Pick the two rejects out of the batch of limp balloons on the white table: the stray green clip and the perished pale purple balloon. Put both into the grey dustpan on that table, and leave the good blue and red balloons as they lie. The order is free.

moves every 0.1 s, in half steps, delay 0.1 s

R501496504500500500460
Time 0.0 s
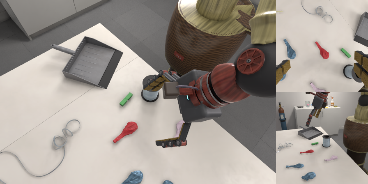C560 R521605296455589511486481597132e579490377

R498502515501498498460
R492510533503492495460
R483522558504486491500
R478534578507480486500
R475546591508476482460
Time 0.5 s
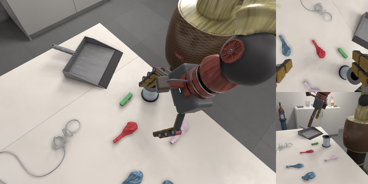C560 R518609304458590510478480596122e578489380

R473556593508472482460
R475564593507468480460
R477570592505466480460
R476574588504466483460
R478578586502466483464
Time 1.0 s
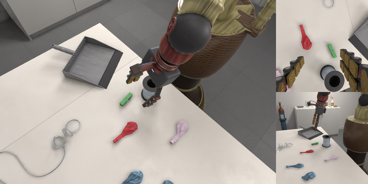C560 R512626327472596506450481584077e571487389

R480580577500466484500
R482584570499466486500
R485582557499468488500
R490574542498474492500
R494558524499482494500
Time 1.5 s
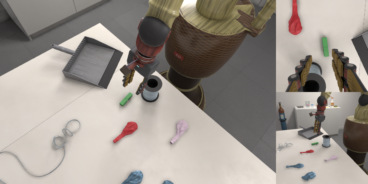C560 R507647344484599499426489566046e559491391

R498544515498488499500
R499526506
R501510506500498500500
R500498502
hold
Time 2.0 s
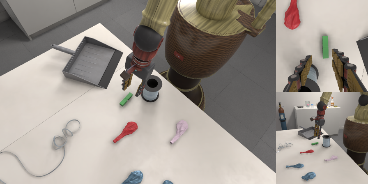C560 R507656347486599497421490560046e553497388

hold
hold
hold
R501494504
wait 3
R492512502499500502500
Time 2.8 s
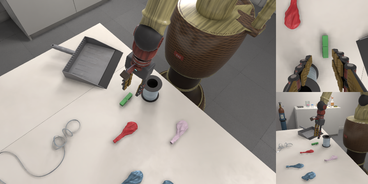C560 R507656347486599497421490560046e553496388

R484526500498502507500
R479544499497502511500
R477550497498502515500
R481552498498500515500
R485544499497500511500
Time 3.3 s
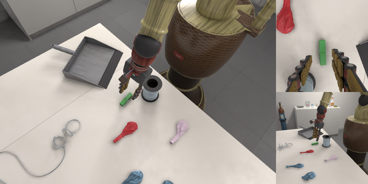C560 R503664346480598496422486561046e551503386

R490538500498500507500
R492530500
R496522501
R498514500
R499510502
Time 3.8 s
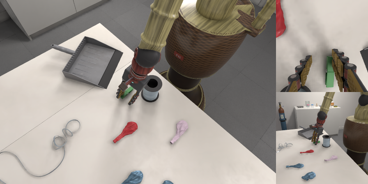C560 R500674346475597495423483561046e550513384

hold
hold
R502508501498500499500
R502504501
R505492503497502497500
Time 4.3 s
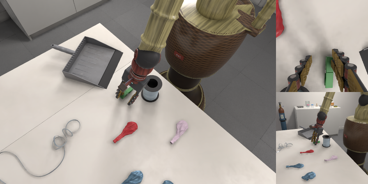C560 R500674346474596496423482561047e550514384

R505474505498502492500
R505452513499504486500
R505438521500508482500
R508448525500508484500
R508464523501506487500
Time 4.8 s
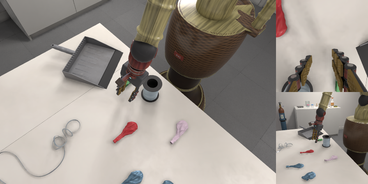C560 R500667348481598497424488564046e547504384

R507474521501504489500
R504478517500504492500
R501486514501504494500
R501496512501504496500
R505504513501502496500
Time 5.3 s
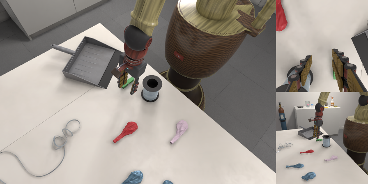C560 R501660352489599498426493567046e545498387

R507506513
R504502509
hold
hold
R500498502
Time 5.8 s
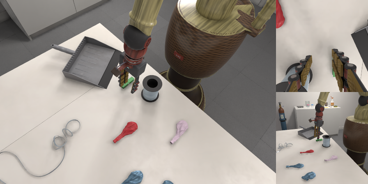C560 R502662354491600498427494568046e542497386

hold
R500500508500500502500
R500502525498500507500
R500504541497498511500
R500506551496498516500
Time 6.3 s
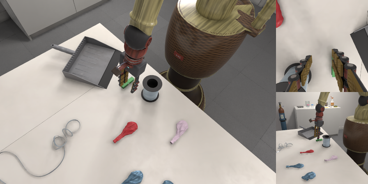C560 R502662355489599498427493568046e542497386

R500504551496500516500
R503504547495500514500
R501500537497500511500
R499500523
hold
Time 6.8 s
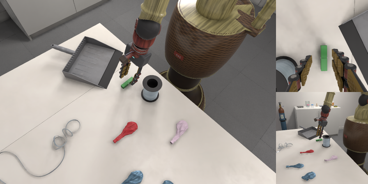C560 R503664367478597494427488568046e550500397

hold
hold
R501508504500502502500
R499522504500504502500
R499532504500506500500
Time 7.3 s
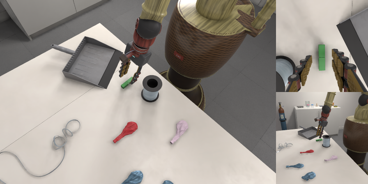C560 R502665368477597494428487568046e551501398

R497536503
R497532503498504500500
R499526502
R499516502
R500510502
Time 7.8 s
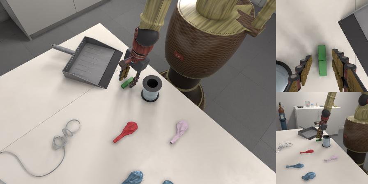C560 R502674368477597495430487571046e549510397

R498504500
hold
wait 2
R500500502500500500460
R500502502500500500460
R500504502500500500460
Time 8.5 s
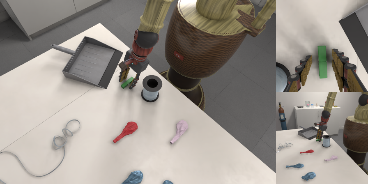C560 R501676368477597495431487571046e549512397

R500506502
R500506502
R501506504500500502460
R499506506502500501463
hold
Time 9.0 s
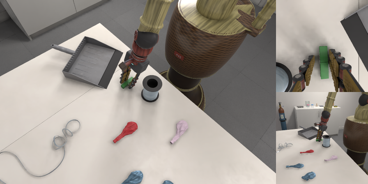C560 R502676367477597494430488571029e549512397

hold
hold
hold
hold
R499486504
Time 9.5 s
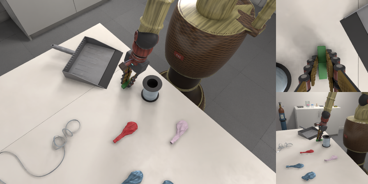C560 R502677368477597495430487571018e549512397

R497470505500502500500
R489446505499504502500
R480434511499506502500
R462426520499510502500
R443428526501514504500
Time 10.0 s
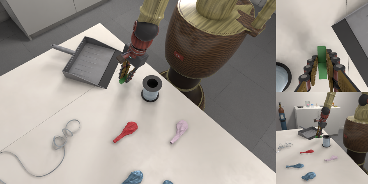C560 R498665369475597495433486573018e550505399

R424438533501518504500
R414450536501520504500
R409464539501520506500
R405474540502520508500
R403484540500520508500
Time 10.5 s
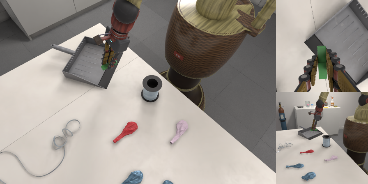C560 R478653378471596499446484582018e543495404

R407492539499518506500
R416502535501516506500
R431510527501512506500
R451516520501508504500
R470518513501506504500
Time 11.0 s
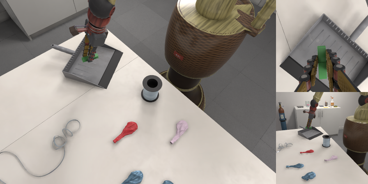C560 R456654386467594503458482589018e533499407

R487512507
R499502502
hold
hold
hold
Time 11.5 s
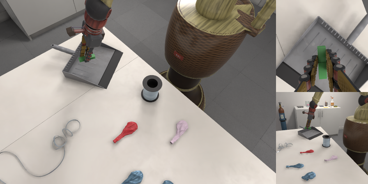C560 R454656388466594504460481590018e530502407

hold
hold
R504498499
hold
R504496499
hold
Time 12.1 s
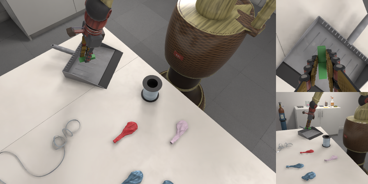C560 R454656387466594505460481590018e530503407

R502496500
R502508500
R504526499
R506544499
R506554499
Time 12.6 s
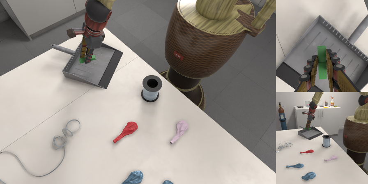C560 R454659387467594505460481590018e529504406

R504554499
R504546499
R502534500
R504524499
R502514501
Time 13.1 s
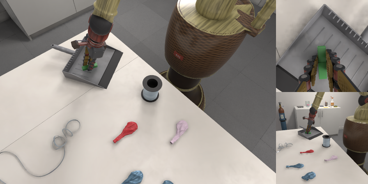C560 R454672387467594505460481590018e525515404

hold
hold
hold
hold
R502498500500500500518
hold
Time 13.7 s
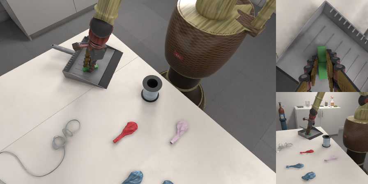C560 R454674387467594504460482590018e525517404

hold
R504496501
hold
hold
hold
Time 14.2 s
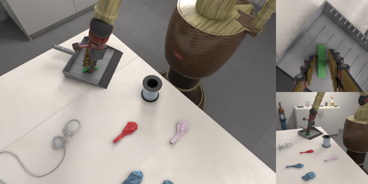C560 R455674387467594504460482590034e525517404

hold
hold
hold
R505476497
R512456491500498500500
R529438476499496502500
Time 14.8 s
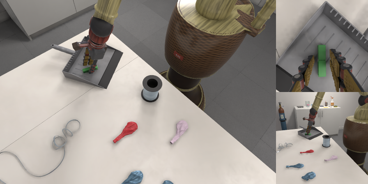C560 R455672386466594504460482590036e526516404

R551436463500496502500
R569438446500494502500
R579448437500494500500
R584460432498492500500
R586466430498492500500
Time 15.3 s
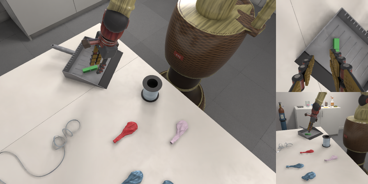C560 R469657374465594503456481588036e539503402

R590472429498492500500
R589476427499492502500
R591480428499490502500
R591484426498490500500
R590486429496490501500
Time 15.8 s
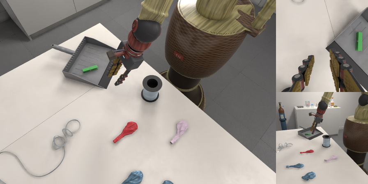C560 R492651355462592499450480584036e556498396

R589490427496490501500
R590492429496488501500
R589494427496488501500
R589498427496488501500
R589498427496488501500
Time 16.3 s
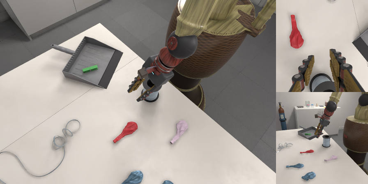C560 R514649336460591494443481580036e569497391

R589502427496488499500
R589504427496490499500
R589508427496490501500
R590512429496488501500
R586516431494488501500
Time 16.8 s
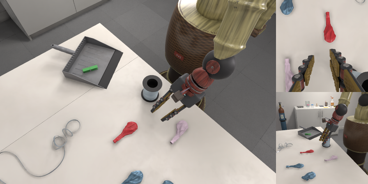C560 R537651316459591488436481575036e580500382

R581520435494490499500
R569524446496492499500
R553528456498494499500
R535530473498496499500
R519528485498496499500
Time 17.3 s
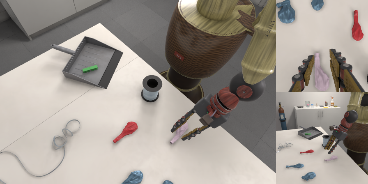C560 R554657301460590483431482571036e589507373

R508516498
hold
hold
R500496502
hold
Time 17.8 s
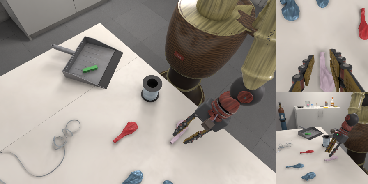C560 R556661300460590482430483570036e590510370

hold
R499496504
hold
R499496504
hold
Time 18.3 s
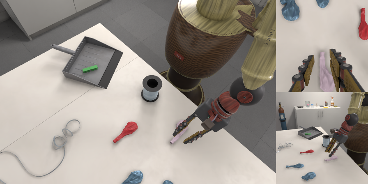C560 R556661300460590482430483570036e590510370

hold
R492512500
R484530496498502500500
R480546495
R482548494498502500500
R485544498
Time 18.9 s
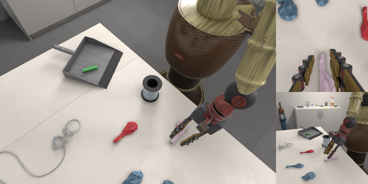C560 R553666299460590482431484571036e588515367

R487534497
R489524499498502500500
R492516500
hold
hold
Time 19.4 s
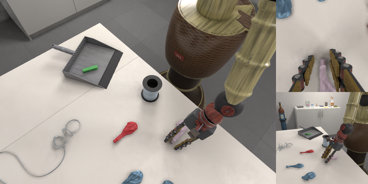C560 R550676298460590482432484572036e586523363

hold
R500500502500500500464
R500504502
Re499520513
hold
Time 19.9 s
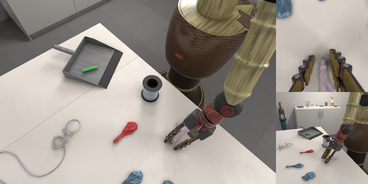C560 R550676298460590482432484572036e586523363

R497502505500500500500
hold
hold
hold
hold
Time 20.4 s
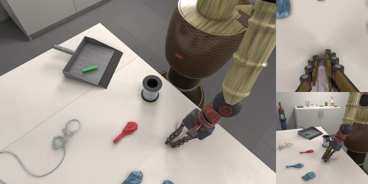C560 R549676298460590482432484572015e586524364

hold
R502484501e499496506
R502466501e502482516
R499438504
R495422512
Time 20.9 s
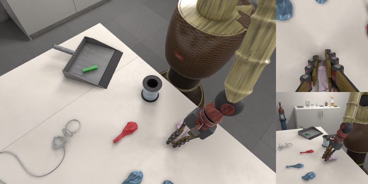C560 R550672298460590481432485571014e586522367

R489406515500502500500
R485394522502504500500
R480388530502506500500
R472392538502508500500
R462400548502510500500
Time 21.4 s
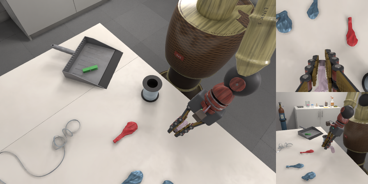C560 R547648303460590482434485573014e586504377

R456408556502512500500
R450420566502514500500
R444428574502518501500
R438440581502520501500
R434450584502520501500
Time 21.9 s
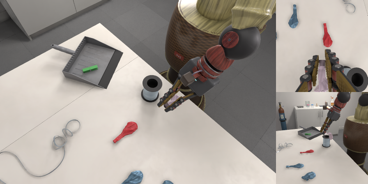C560 R534627318458590487443485581014e585489394

R431464589502522500500
R432472591502522501500
R430482593500524502500
R428488594500524502500e487496532
R428496594502526501500e483500525
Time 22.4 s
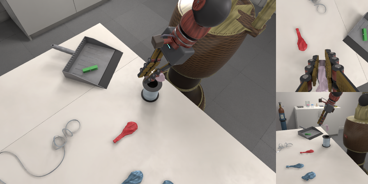C560 R517620340457590494459486590014e582483408

R428500592502526501500e482504517
R430504591502526501500
R430510593502524501500
R430514593500524502500
R430520591500524502500
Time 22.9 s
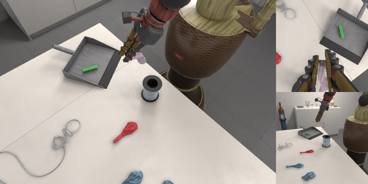C560 R499622363457590504478485597014e578483414

R430522591500524502500
R432526591502524501500
R432530591502524501500
R433532589502524501500
R435536586500522502500
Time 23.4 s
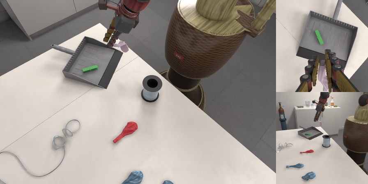C560 R481629386459590513499485599014e567486415

R438538583500520502500
R446538573500518502500
R455532559500514502500
R467530543502510501500
R481526531502508501500
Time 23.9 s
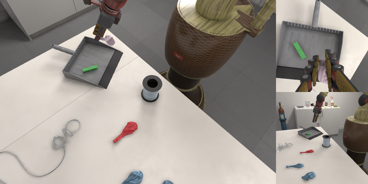C560 R467639404462590519514485598014e554493416

R490514517
hold
hold
hold
R502498500
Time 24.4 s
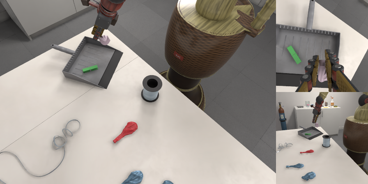C560 R465642407462590521517485597014e550496417

hold
R502498500
R504498499
hold
hold
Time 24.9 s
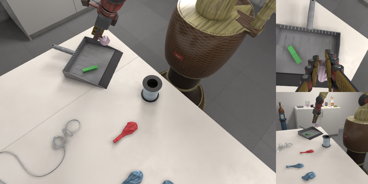C560 R465643406462590521517485597014e550496416

hold
R500518502
R500542502
R497568503
R489576505
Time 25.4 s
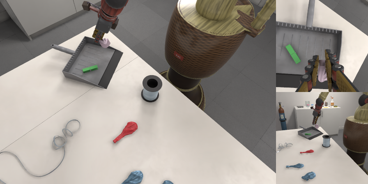C560 R465648406462590521517484597014e548499416

R471574509
R453562511
R445550511499500502500
R449542510
R459534508
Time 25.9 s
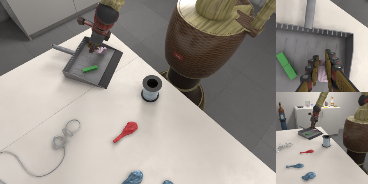C560 R455666409462590521517484597014e535513413

R471534507
R483528504
R490520502
hold
R502500501
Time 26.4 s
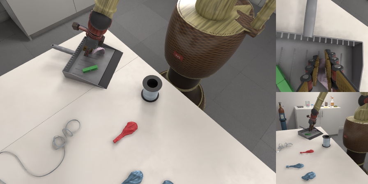C560 R449674410462590521517485597013e529522413

hold
hold
hold
R502496500
hold
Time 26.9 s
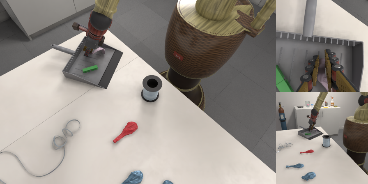C560 R449674410462590521517485597013e529522413

R502494500
hold
hold
R504496501
hold
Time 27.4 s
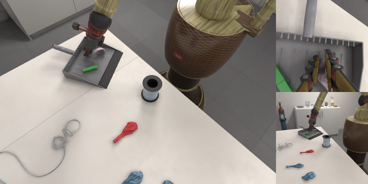C560 R449673410462590521517485597013e528522413

R504496499500500500522
hold
hold
hold
R502496501
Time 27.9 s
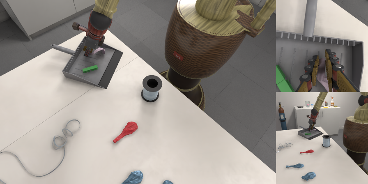C560 R449673410462590521517485597018e529522413

hold
hold
hold
R502488500
R504470499
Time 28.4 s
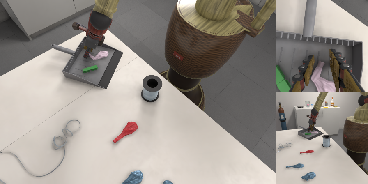C560 R449673410462590521517485597036e529522413

R506444501
R511420503
R517404504500500500539
R528398505
R535406508
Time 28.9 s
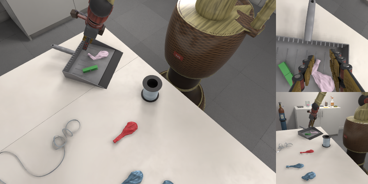C560 R451656410461590520517485597036e534510415

R537420509
R535438508
R530454505
R522470505
hold
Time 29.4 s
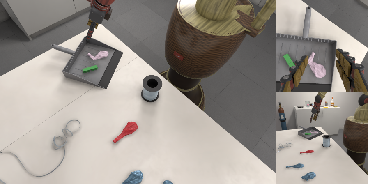C560 R459640412461590520517485597069e547495419

hold
hold
hold
R504496501
hold
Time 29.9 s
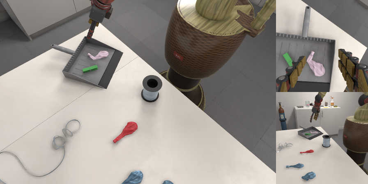C560 R460639412462590521517485597075e548494419

hold
hold
hold
hold
R502496501
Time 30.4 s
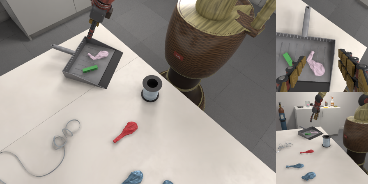C560 R460639412462590521517485597075e548494419

hold
hold
hold
hold
hold
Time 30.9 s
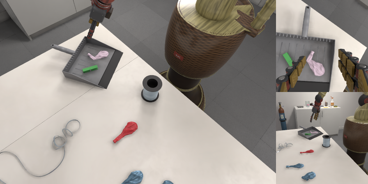C560 R460639412462590521517485597075e548494419

done
